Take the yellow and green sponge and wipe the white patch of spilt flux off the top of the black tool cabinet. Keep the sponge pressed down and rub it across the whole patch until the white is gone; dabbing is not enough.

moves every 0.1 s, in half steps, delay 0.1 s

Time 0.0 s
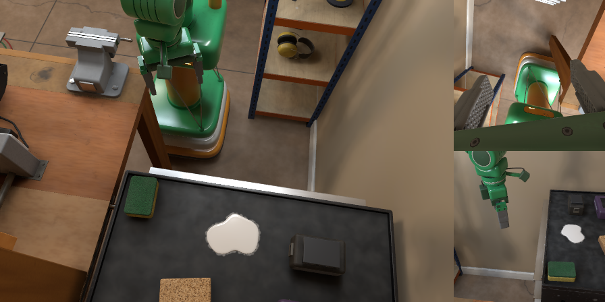C565 R477653362506600496405505471094e491580429

hold
R496502496500498500500
R490504488498492500500
R484506482494478502500
R480510478488462504500
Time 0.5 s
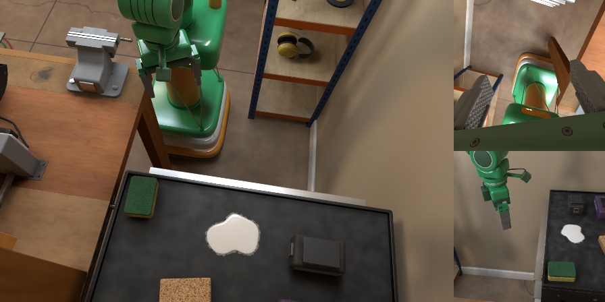C565 R476654360506600496406504466094e490580428

R478512474484446506500
R480514474482436510500
R480514472480432512500
R480516476480430514500
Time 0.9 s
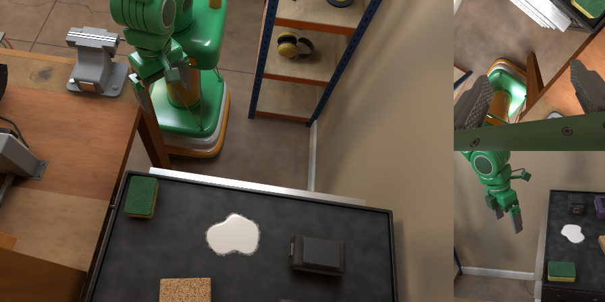C565 R471657355504599486427494431094e488580428

R480518474480430516500
R482518474480430518500
R480522476482432522500
R482522476482432524500
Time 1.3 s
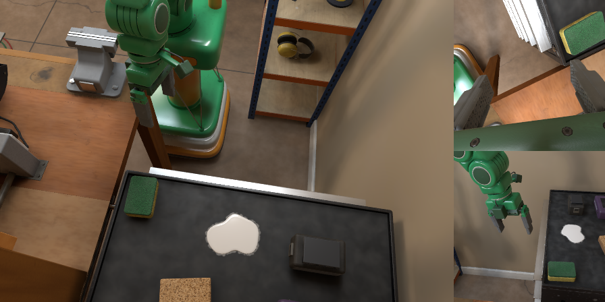C565 R467661349503597475472476407094e485578429

R484520476482432524500
R482520478482434526500
R482522478482436530500
R486520478484436532500
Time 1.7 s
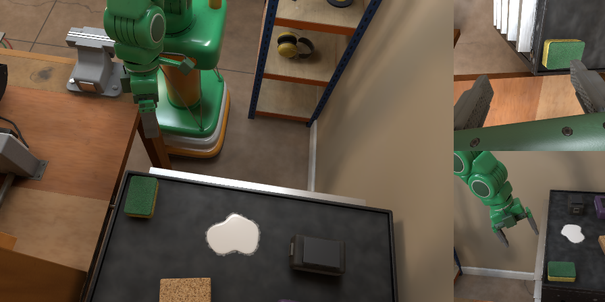C565 R463665344500593463524464410094e480578429

R486522478484436532500
R486522478485436534500
R486524480485436536500
R488526482485438538500
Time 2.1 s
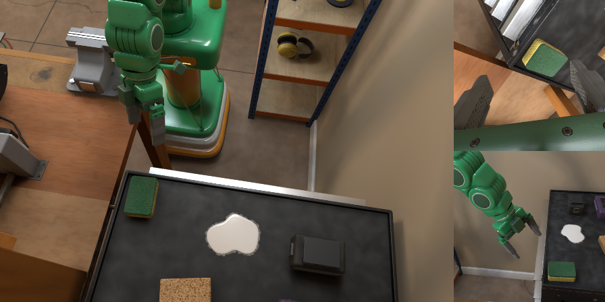C565 R459670339498588453570468437094e473577429

R490526482487440540500
R492524482487442540500
R492528484487450536500
R494532486490460530500
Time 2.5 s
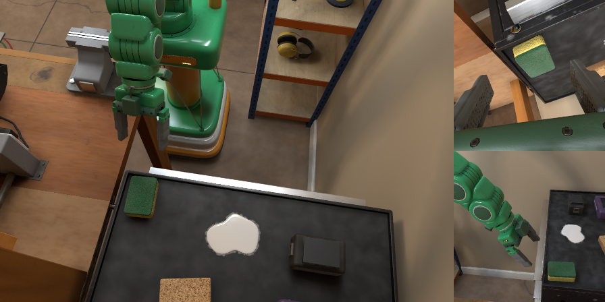C565 R457676335496582443596488476094e466579427

R494528488494474520500
R496524490496488510500
R498516494
hold
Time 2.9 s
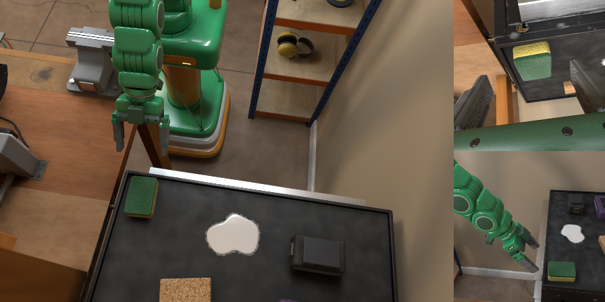C565 R456682333495579439600500493094e463583424

hold
R500500500500500500488
R500504490
R500512478
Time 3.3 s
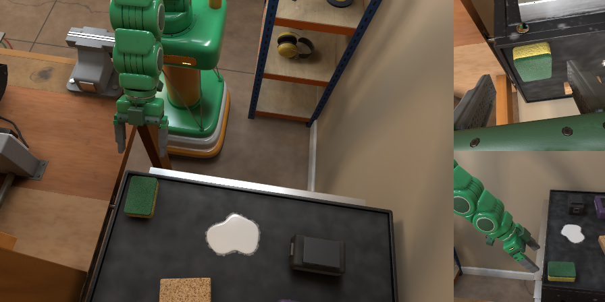C565 R456682333495579439600500493082e463583424

R499522456
R499530438500502500500
R497538430
R495542432
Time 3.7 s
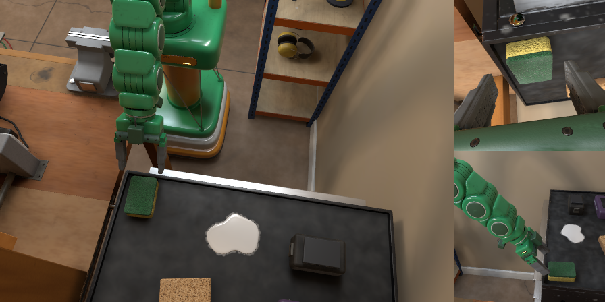C565 R456688322495580440600501492082e464587414

R495540440
R497536450
R498526468
R498518482
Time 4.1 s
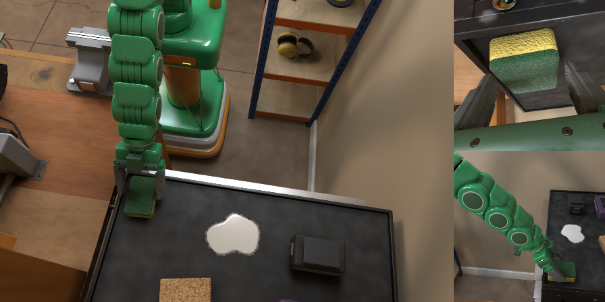C565 R455696310495579440600501492082e463595401

R500508492
R500502498
R500500500500500500462
hold
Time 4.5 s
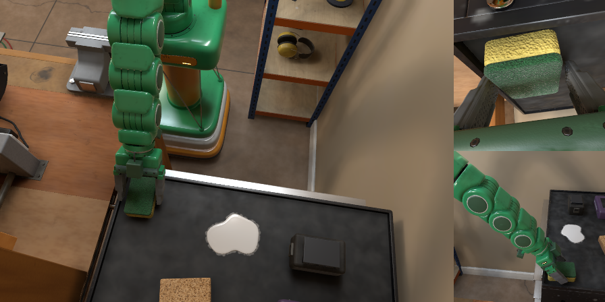C565 R455697308495579439600500492082e463597398

hold
hold
hold
hold
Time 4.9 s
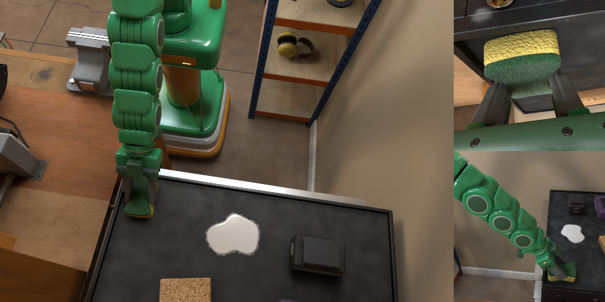C565 R455697308495579439600500492046e463597398

hold
hold
R504490500
R510476496
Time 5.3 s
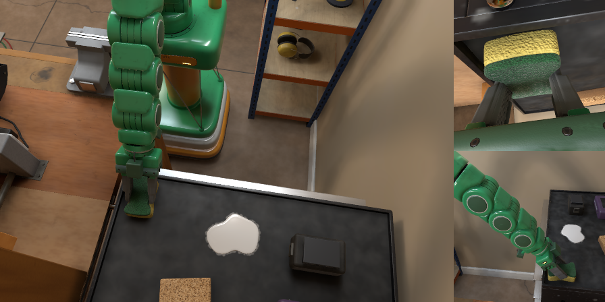C565 R455697308495579439600500492046e463597398

R528462484500498498500
R546452471498496498500
R569456461500494498500
R585472455500492498500
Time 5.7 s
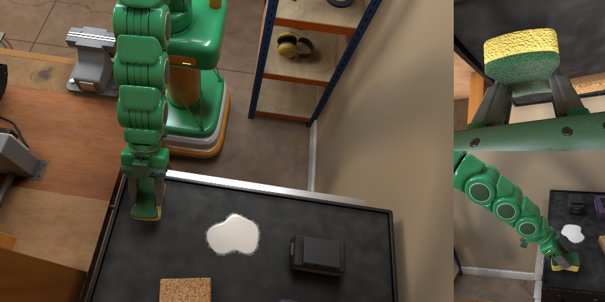C565 R462689304496579439600500493046e466594399

R595484447498492498500
R595498449500492498500
R593512447500492496500
R587524451498492496500
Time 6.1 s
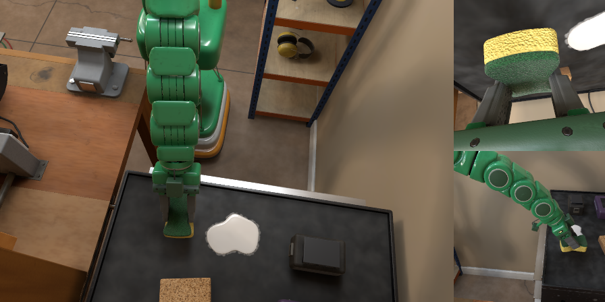C565 R482686293501580440600498499046e478597393

R573526459498492498500
R554532471
R534528481498498498500
R518516488
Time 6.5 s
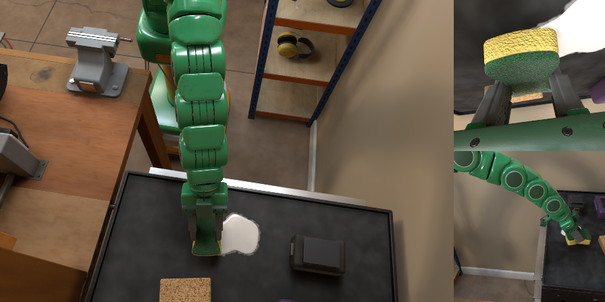C565 R497693286504580440600498503046e486606385

R506508494
hold
hold
hold
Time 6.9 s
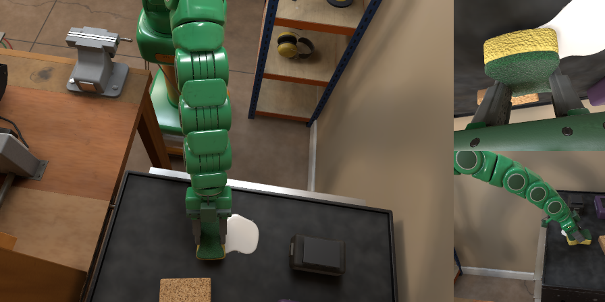C565 R498695284504579439600497503046e488608384

hold
hold
hold
hold
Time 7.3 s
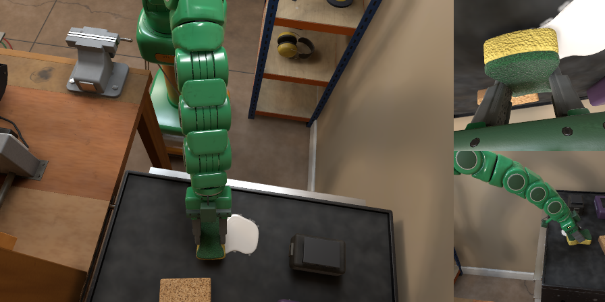C565 R498695284505579439600497503046e487608384

hold
hold
hold
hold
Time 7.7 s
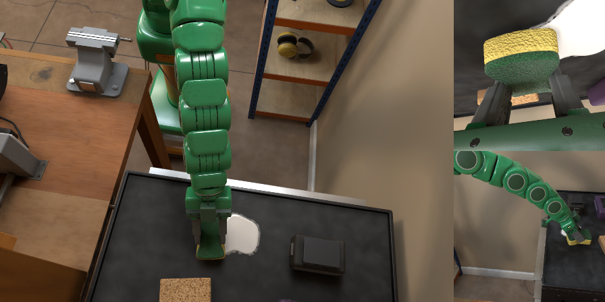C565 R498695284505579439600497503046e487608384

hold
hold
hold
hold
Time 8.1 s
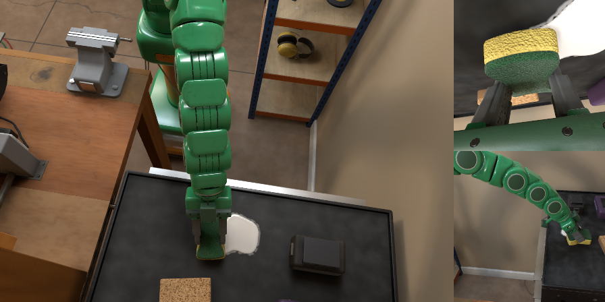C565 R498695284505579439600497503046e487608384

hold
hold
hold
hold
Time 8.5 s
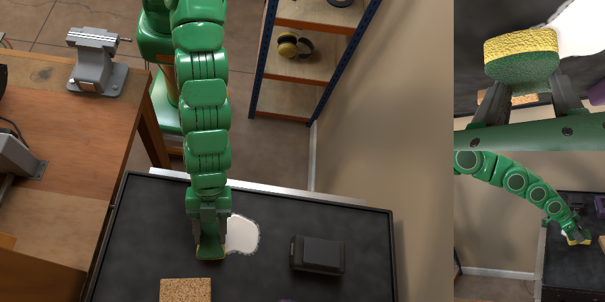C565 R498695284505579439600497503046e487608384

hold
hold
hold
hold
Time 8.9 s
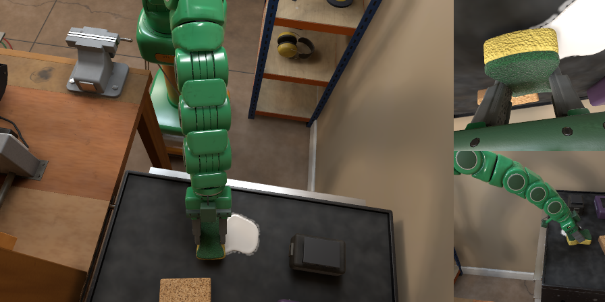C565 R498695284505579439600497503046e487608384

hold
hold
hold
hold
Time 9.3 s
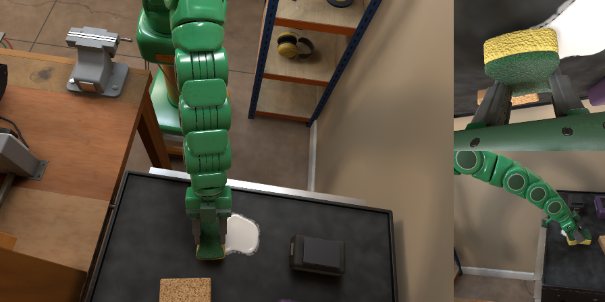C565 R498695284505579439600497503046e487608384

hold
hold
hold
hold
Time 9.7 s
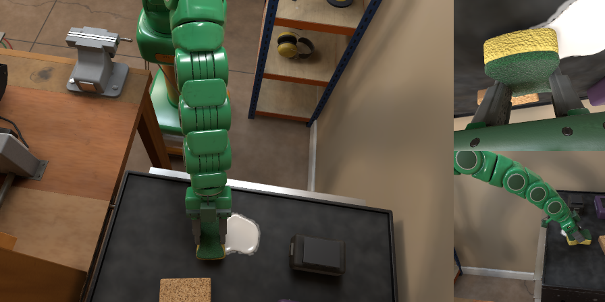C565 R498695284505579439600497503046e487608384

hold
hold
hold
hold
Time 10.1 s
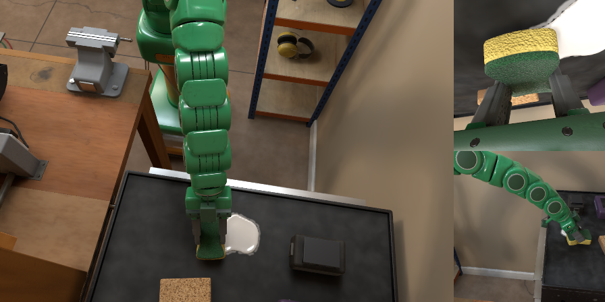C565 R498695284505579439600497503046e487608384

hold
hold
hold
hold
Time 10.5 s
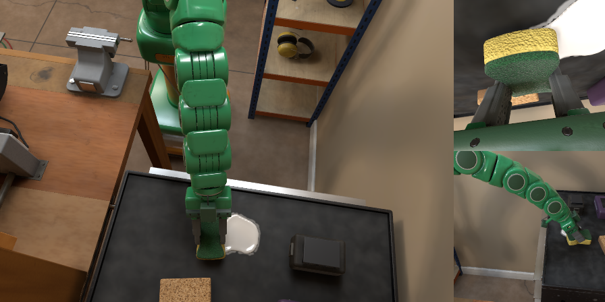C565 R498695284505579439600497503046e487608384

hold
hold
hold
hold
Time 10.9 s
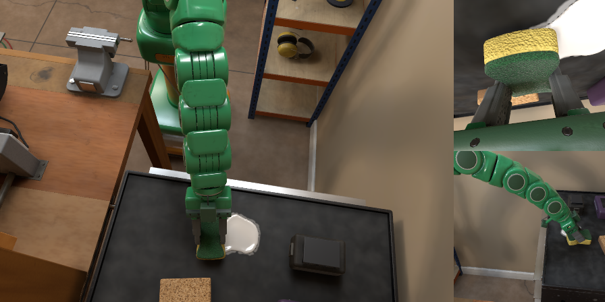C565 R498695284505579439600497503046e487608384

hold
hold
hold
R502502500
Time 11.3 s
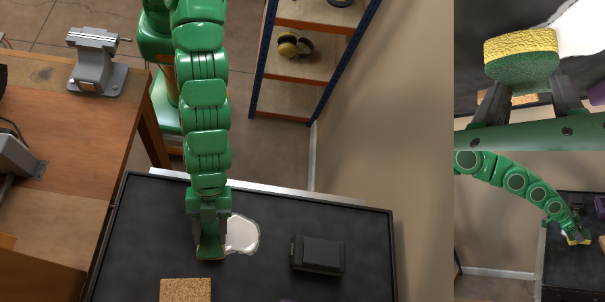C565 R498695284505579439600497503046e487608384

R502504500
R502506500
R502504500
R504504502
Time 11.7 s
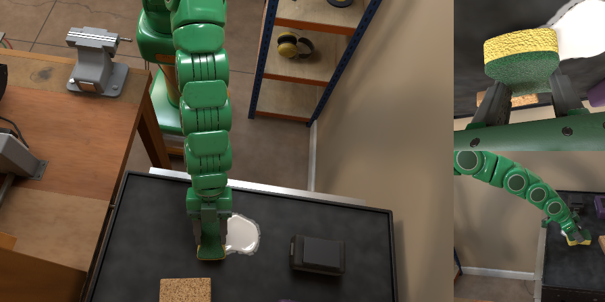C565 R499696284505579439600497503046e488609384

R504504502
R506506500
R508506500
R512504502502500496500
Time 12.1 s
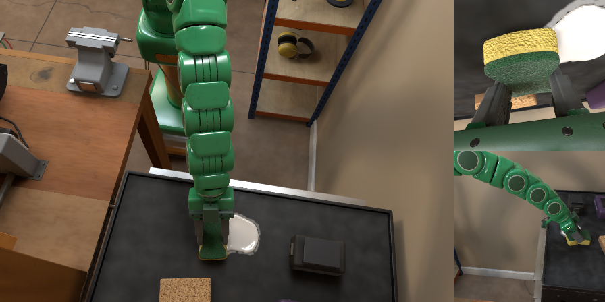C565 R500697284505579439600497503046e489609384

R520502502502500492500
R528490502
R534480501
R540486503500500504500
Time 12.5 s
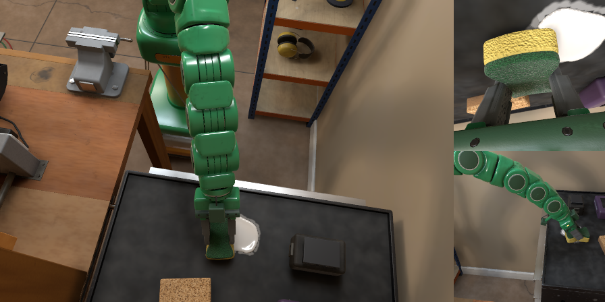C565 R504695285507579439600493503046e490609384

R540500503498500506500
R526506504
R512504502500498502500
R504502500
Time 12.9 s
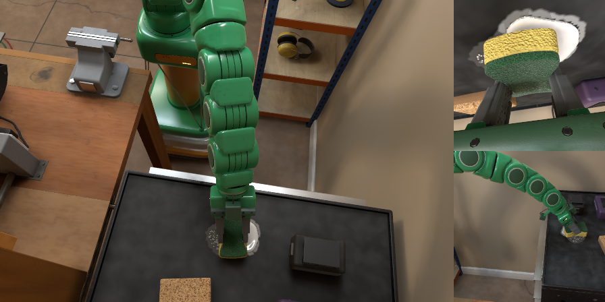C565 R511695285505579439600496503046e496611386

R502504500500500500500
R502504500
R504504500
R506504500
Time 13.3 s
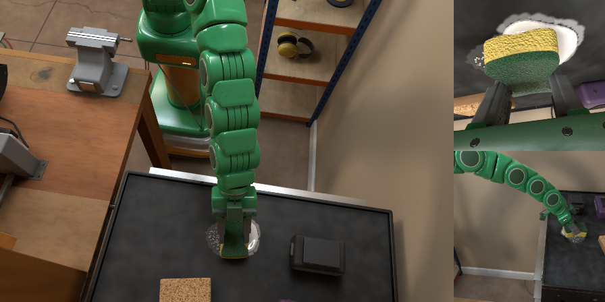C565 R512696285505579439600497503046e497612385

R506504502
R502492508500500496500
R498482514500500494500
R492488518500500498500
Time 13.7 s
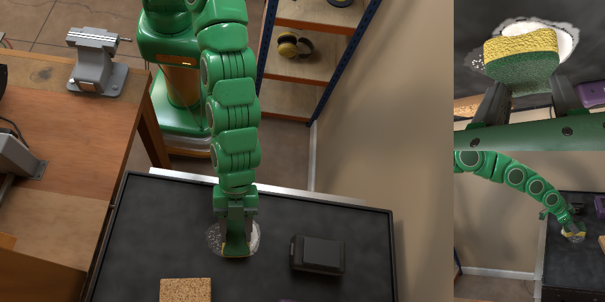C565 R513695286506579439600495503046e497611386

R488500520500500504500
R492504512
R500502504
R502502500500500502500
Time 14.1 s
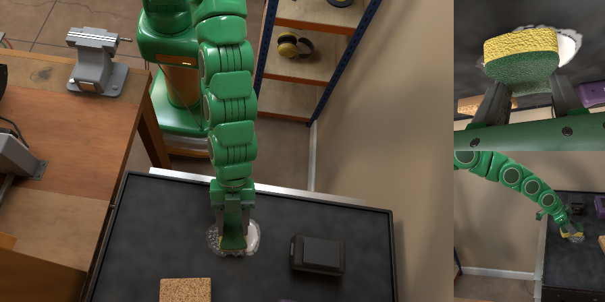C565 R511695290505579439600496503046e497609389

R502502500
R504502500
R506504502
R506504502
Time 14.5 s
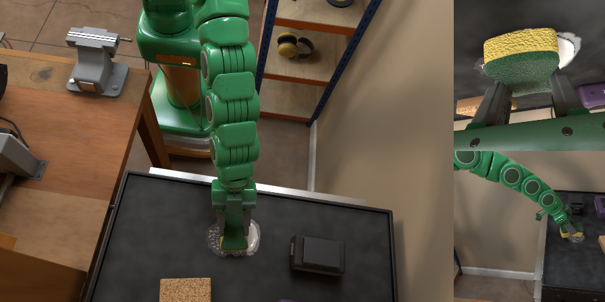C565 R512696290505579439600497503046e498610389

R506504500
R512504500502500496500
R520502500502500492500
R528490496
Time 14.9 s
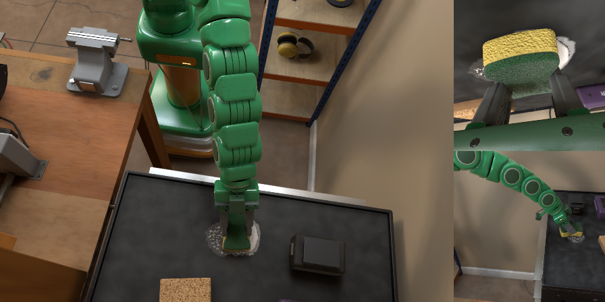C565 R514697290506579439600495503046e499610388

R536480489500500500500
R548486485498500510500
R554500485498500520500
R538508491
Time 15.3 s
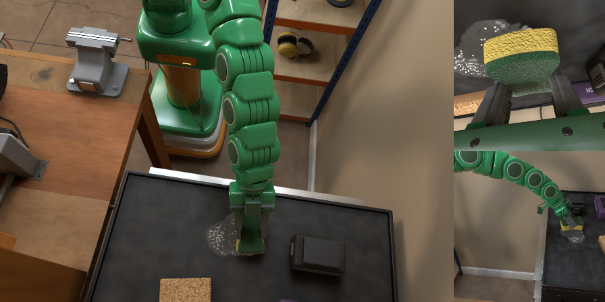C565 R523694287503579439600499503046e503612388

R512506496500500506500
R496502498
R496502500
R496502500
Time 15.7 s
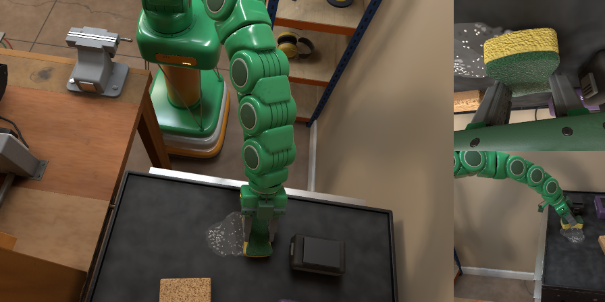C565 R526696287499579439600504503046e507617387

R496502500
R494504500
R494506500
R494504500498500512500
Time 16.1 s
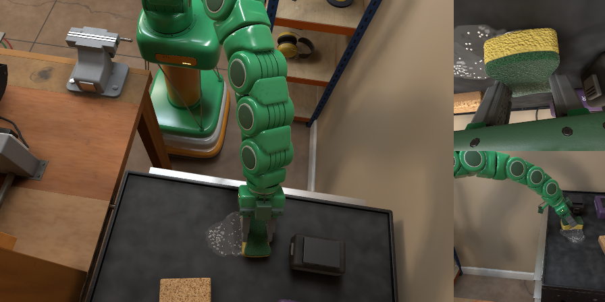C565 R525697287499579439600504503046e507617387

R492502502498500522500
R484500502500500516500
R474500502
R464500503500500502500
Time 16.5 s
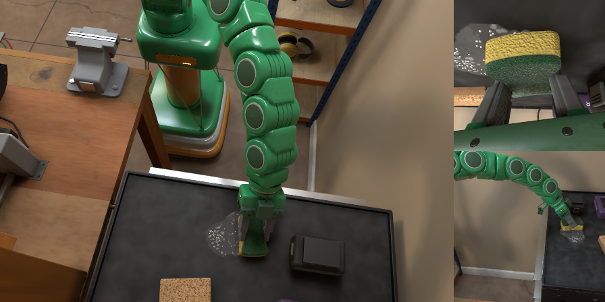C565 R522697287491578439599514503046e508620388

R458500503
R452502501
R450502497
R450500493
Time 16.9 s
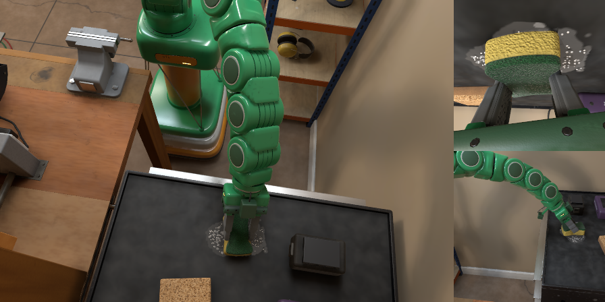C565 R513697287491578438599514503046e505617389

R450502491
R452502491
R454500491
R462500493
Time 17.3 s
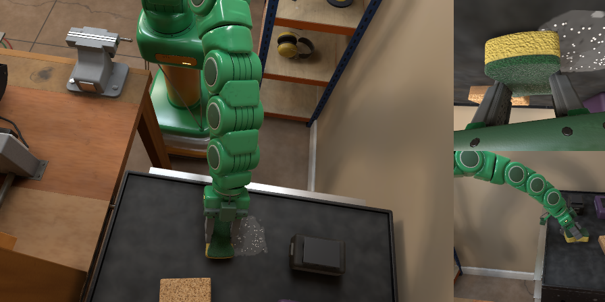C565 R502697285491578438599514503046e499615387

R470500496500500498500
R476502498502500486500
R480502500502500474500
R488502520502500468500
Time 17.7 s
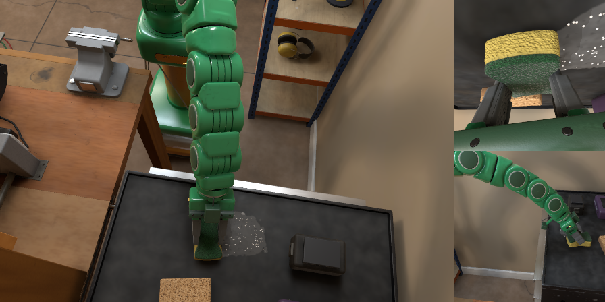C565 R496697284497579439600507504046e493612385

R499500546501500466500
R513500550502500474500
R530500530502500488500
R542502509
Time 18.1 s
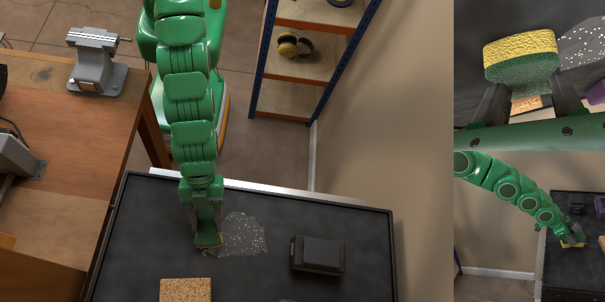C565 R497697292513578439599486504046e479604386

R554500501
R562500501
R566502501
R566502501
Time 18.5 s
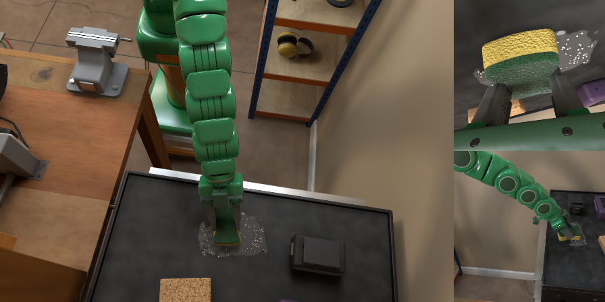C565 R509697293513579439599486504046e488605388

R566500501500500498500
R562498501
R552498501
R542500491500500506500
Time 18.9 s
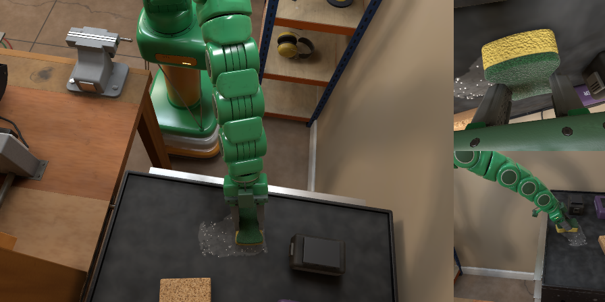C565 R522697293513579440599486503046e499608390

R534502471498500520500
R525502464498500526500
R514504478498500516500e518528484
hold
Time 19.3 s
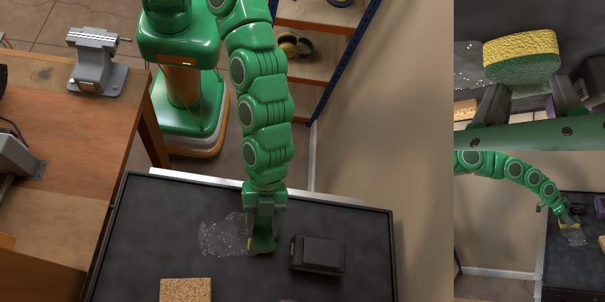C565 R528697288502579439600500503046e508616389

hold
R500498498500498500500
hold
hold
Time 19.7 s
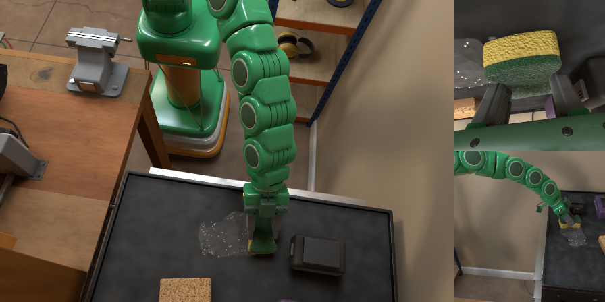C565 R528698288502579439600500503046e508616388

R500500478500500516500e508520482
R495498460498500530500e513534464
R480498468498500524500e506520472
R462498487
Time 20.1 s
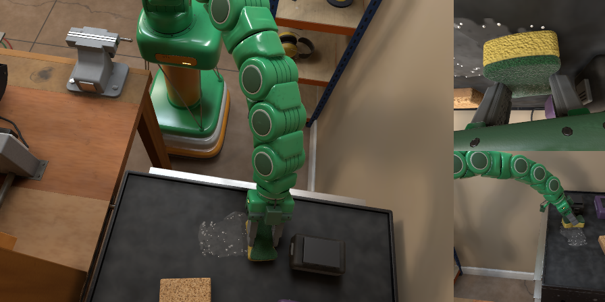C565 R528697283492579439599513504046e509619384

R446498495
R436498495
R432500497
R430502497
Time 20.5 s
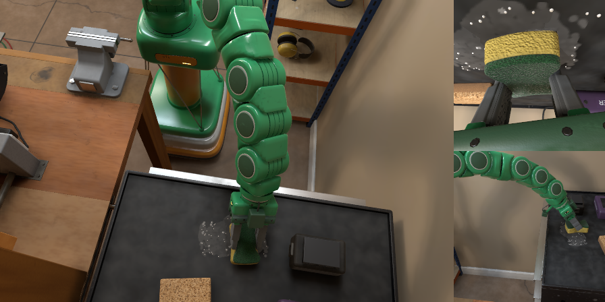C565 R516697282491578439599514504046e505617383

R434500497
R438500499
R444500499
R452500503500500498500
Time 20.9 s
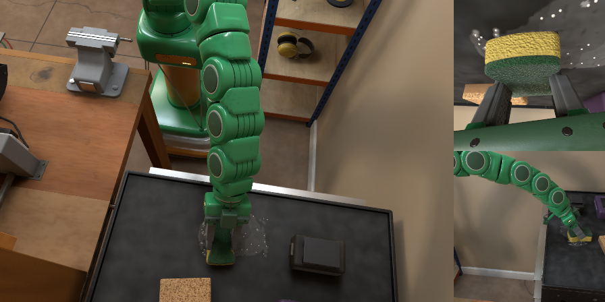C565 R502697282491579439599514504046e498614382

R462500519500500484500
R473502538502502472500
R493504552502500472500
R513504554502500480500
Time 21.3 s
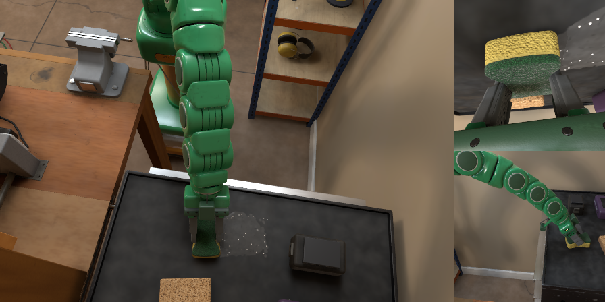C565 R495697287502579439600500503046e487608384

R533502536502500488500
R550504515
R566504503
R576502501
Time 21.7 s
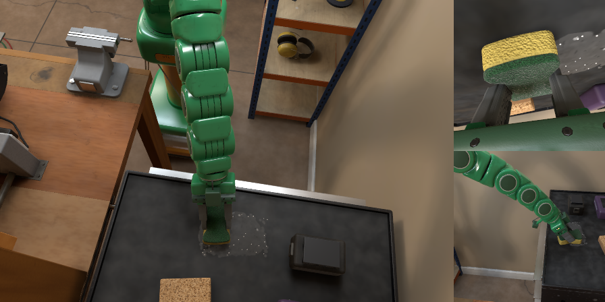C565 R503698294508579439600493503046e486605388

R580502503
R580502503500500500500
R574500501
R564500495500500500500
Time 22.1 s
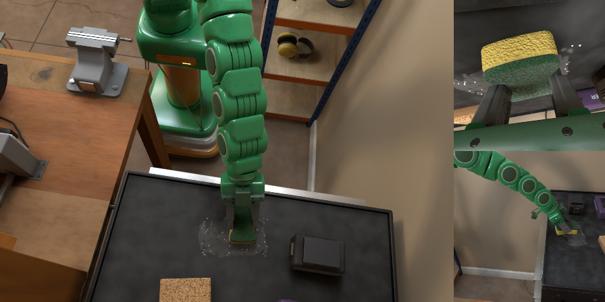C565 R519698294507579439600493503046e499608390

R548502475500500506500
R533502454500500514500
R515504444500498516500
R495504446498498514500
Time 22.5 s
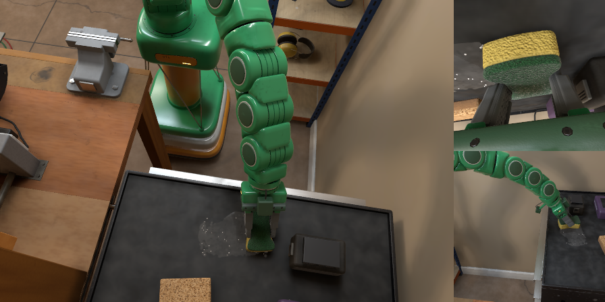C565 R528698288501580439600500503046e507613388

R471504462
R452506485
R434502495
R426504499
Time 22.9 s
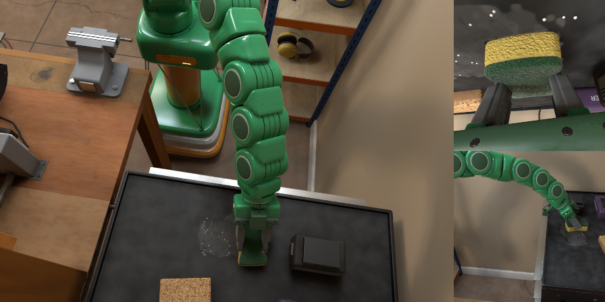C565 R520698282499579439600505504046e504617382

R424504497
R422504497
R426502497
R440500501
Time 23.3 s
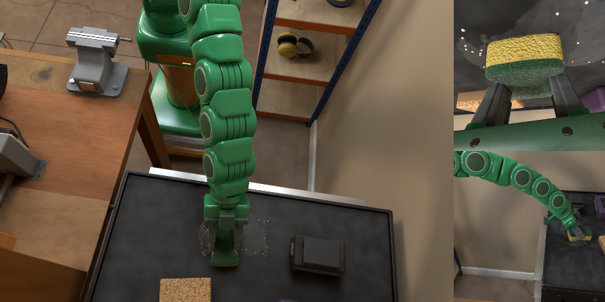C565 R504698281499579439600504504046e495613381

R452502521502500496500
R469502542502500490500
R489502556502502488500
R511504554502502490500
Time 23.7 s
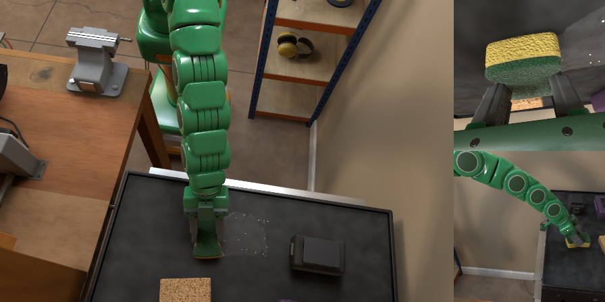C565 R495698287503579439600499504046e486608383

R533502536502500494500
R550502515
R566502505
R576504501
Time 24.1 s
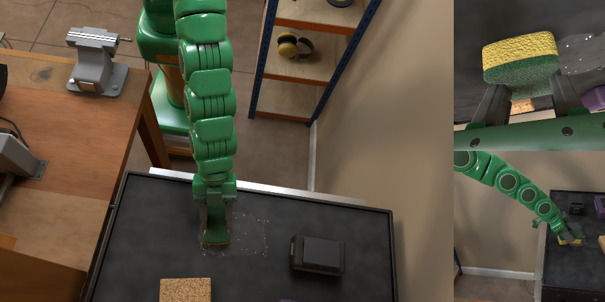C565 R503698293506579439600495503046e488605389

R580504503
R580502503
R576500501
R564502495
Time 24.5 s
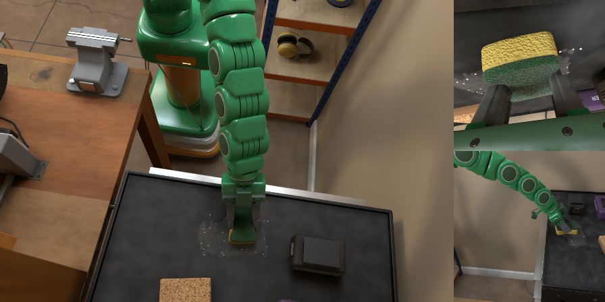C565 R519698294506579439600495503046e501608391

R548502475500500504500
R533502456500500510500
R515504444500498514500
R495502444498498512500
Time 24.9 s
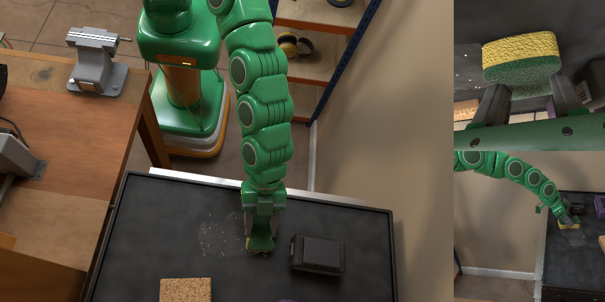C565 R528698288501580439600500503046e508614388

R471502462498500508500
R452506485
R436502495
R426504497
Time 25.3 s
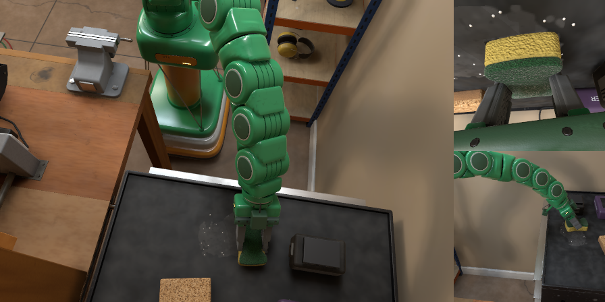C565 R520698282498579439600505503046e504618382

R422504497
R424502497500500500500
R428504499
R438502499
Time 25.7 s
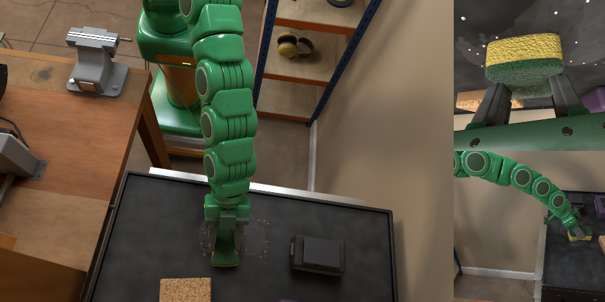C565 R504698281499579439600504503046e495613381

R454500509500500496500
R468502518502500492500
R484504516502500494500
hold
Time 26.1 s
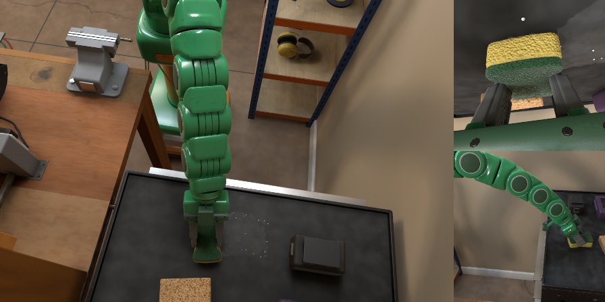C565 R495698284502579439600500504046e486610382

hold
hold
hold
hold
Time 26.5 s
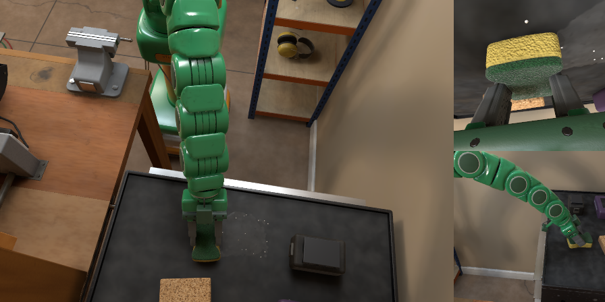C565 R495698284503579439600500504046e485609382

hold
R498492500
R492482504
R480466510
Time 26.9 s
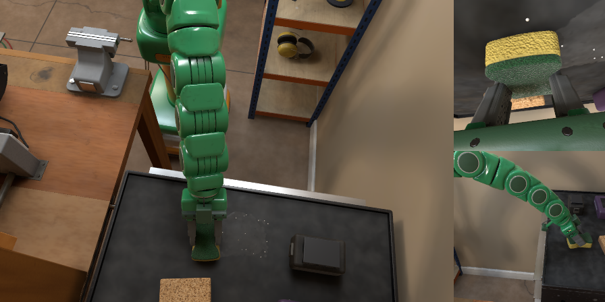C565 R495697284502579439600500504046e485608382

R466454521500504500500
R448452533500506500500
R433462541502508502500
R423478545502508502500
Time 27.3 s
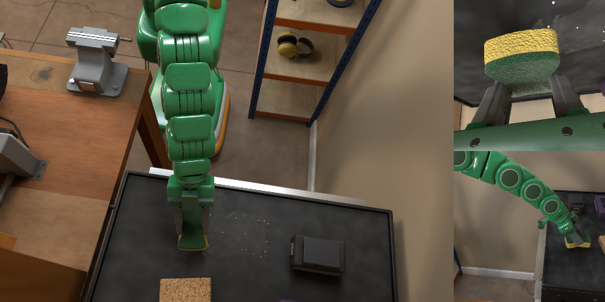C565 R486688290501579439600500501046e481601388

R419490547500508500500
R419504549500508500500
R421514547500508502500
R427526543502508502500
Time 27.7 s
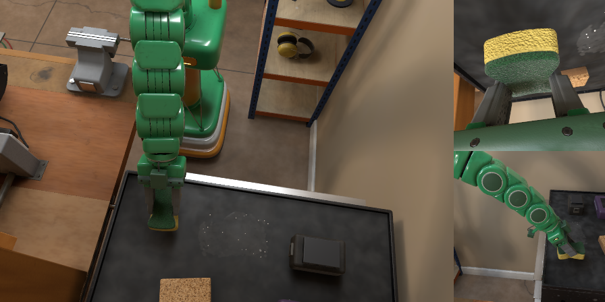C565 R469687300497579439600500495046e471595396

R437530537
R452532529500502500500
R466532523
R480524510
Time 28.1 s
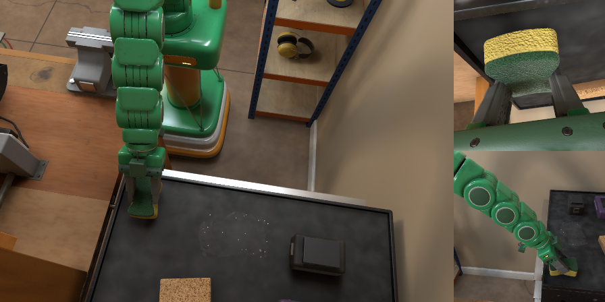C565 R457694308496579439600500493046e462595399

R488516504
hold
hold
R500500502
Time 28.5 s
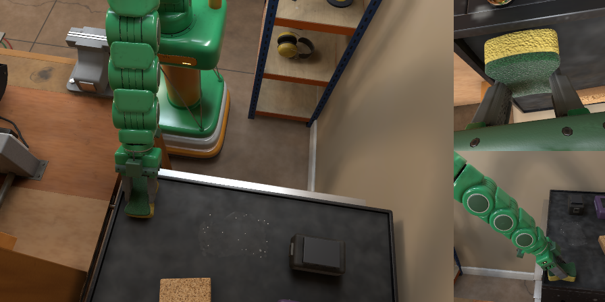C565 R455697308495579439600500492046e460597398

hold
R500500500500502500536
hold
R500500500500500500500
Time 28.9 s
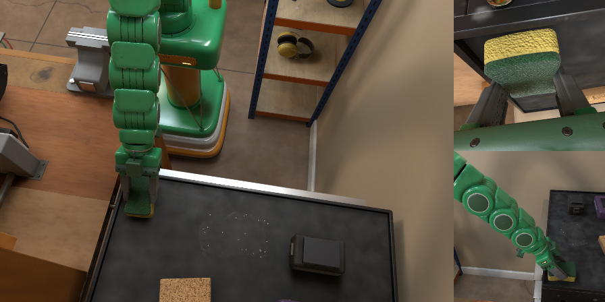C565 R455697308495579439600500492061e461597398

hold
hold
hold
R500498502
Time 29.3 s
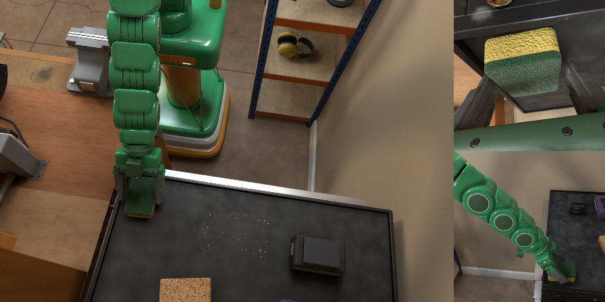C565 R455697308495579439600500492082e461597398

R500488506
R500472514500500500512
R502452528
R503434542
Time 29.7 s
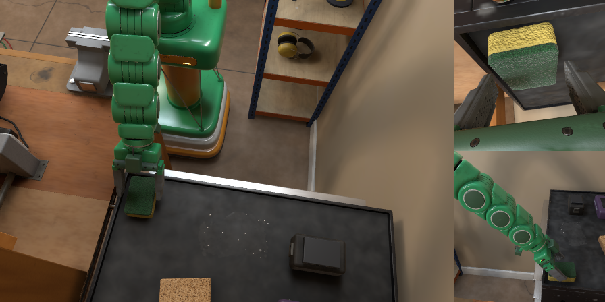C565 R455693311495579439600500492088e461595401

R505422550
R505420554
R503430552
R503436544
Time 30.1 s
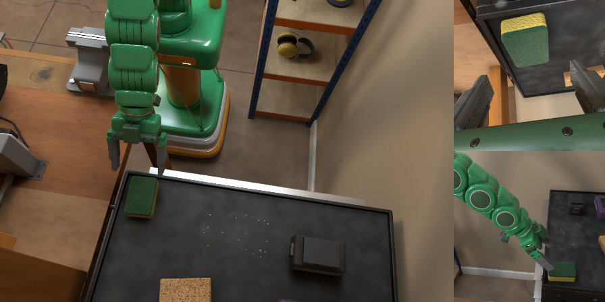C565 R456677322495579439600500492094e461584415

R504454528
R502470516
R500486508
hold
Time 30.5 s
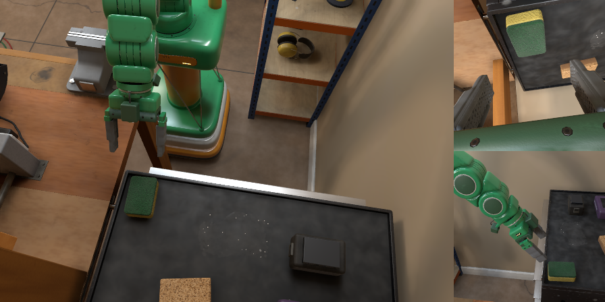C565 R456668327495579439600500492094e461578425

hold
hold
hold
hold
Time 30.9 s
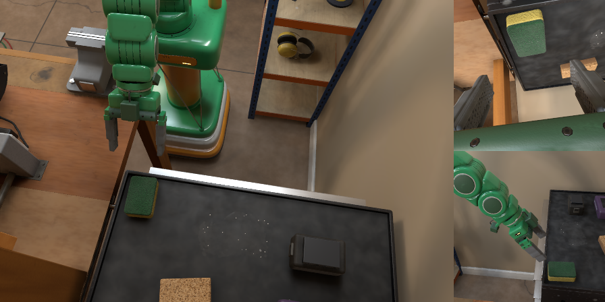C565 R456668328495579439600500492094e461578425

hold
hold
hold
hold
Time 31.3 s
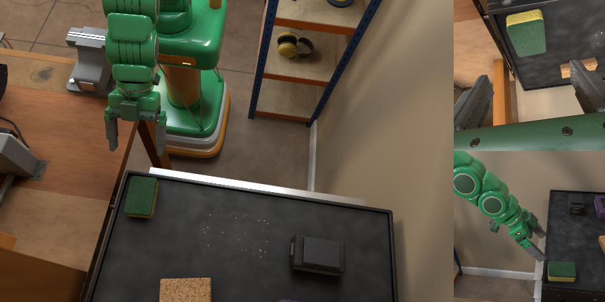C565 R456668328495579439600500492094e461578425

hold
hold
hold
hold
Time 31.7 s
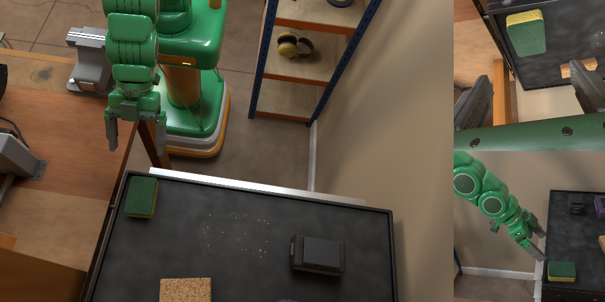C565 R456668328495579439600500492094e461578425

hold
hold
hold
hold
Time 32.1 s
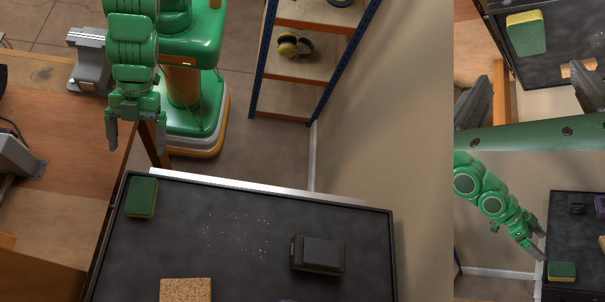C565 R456668328495579439600500492094e461578425

done
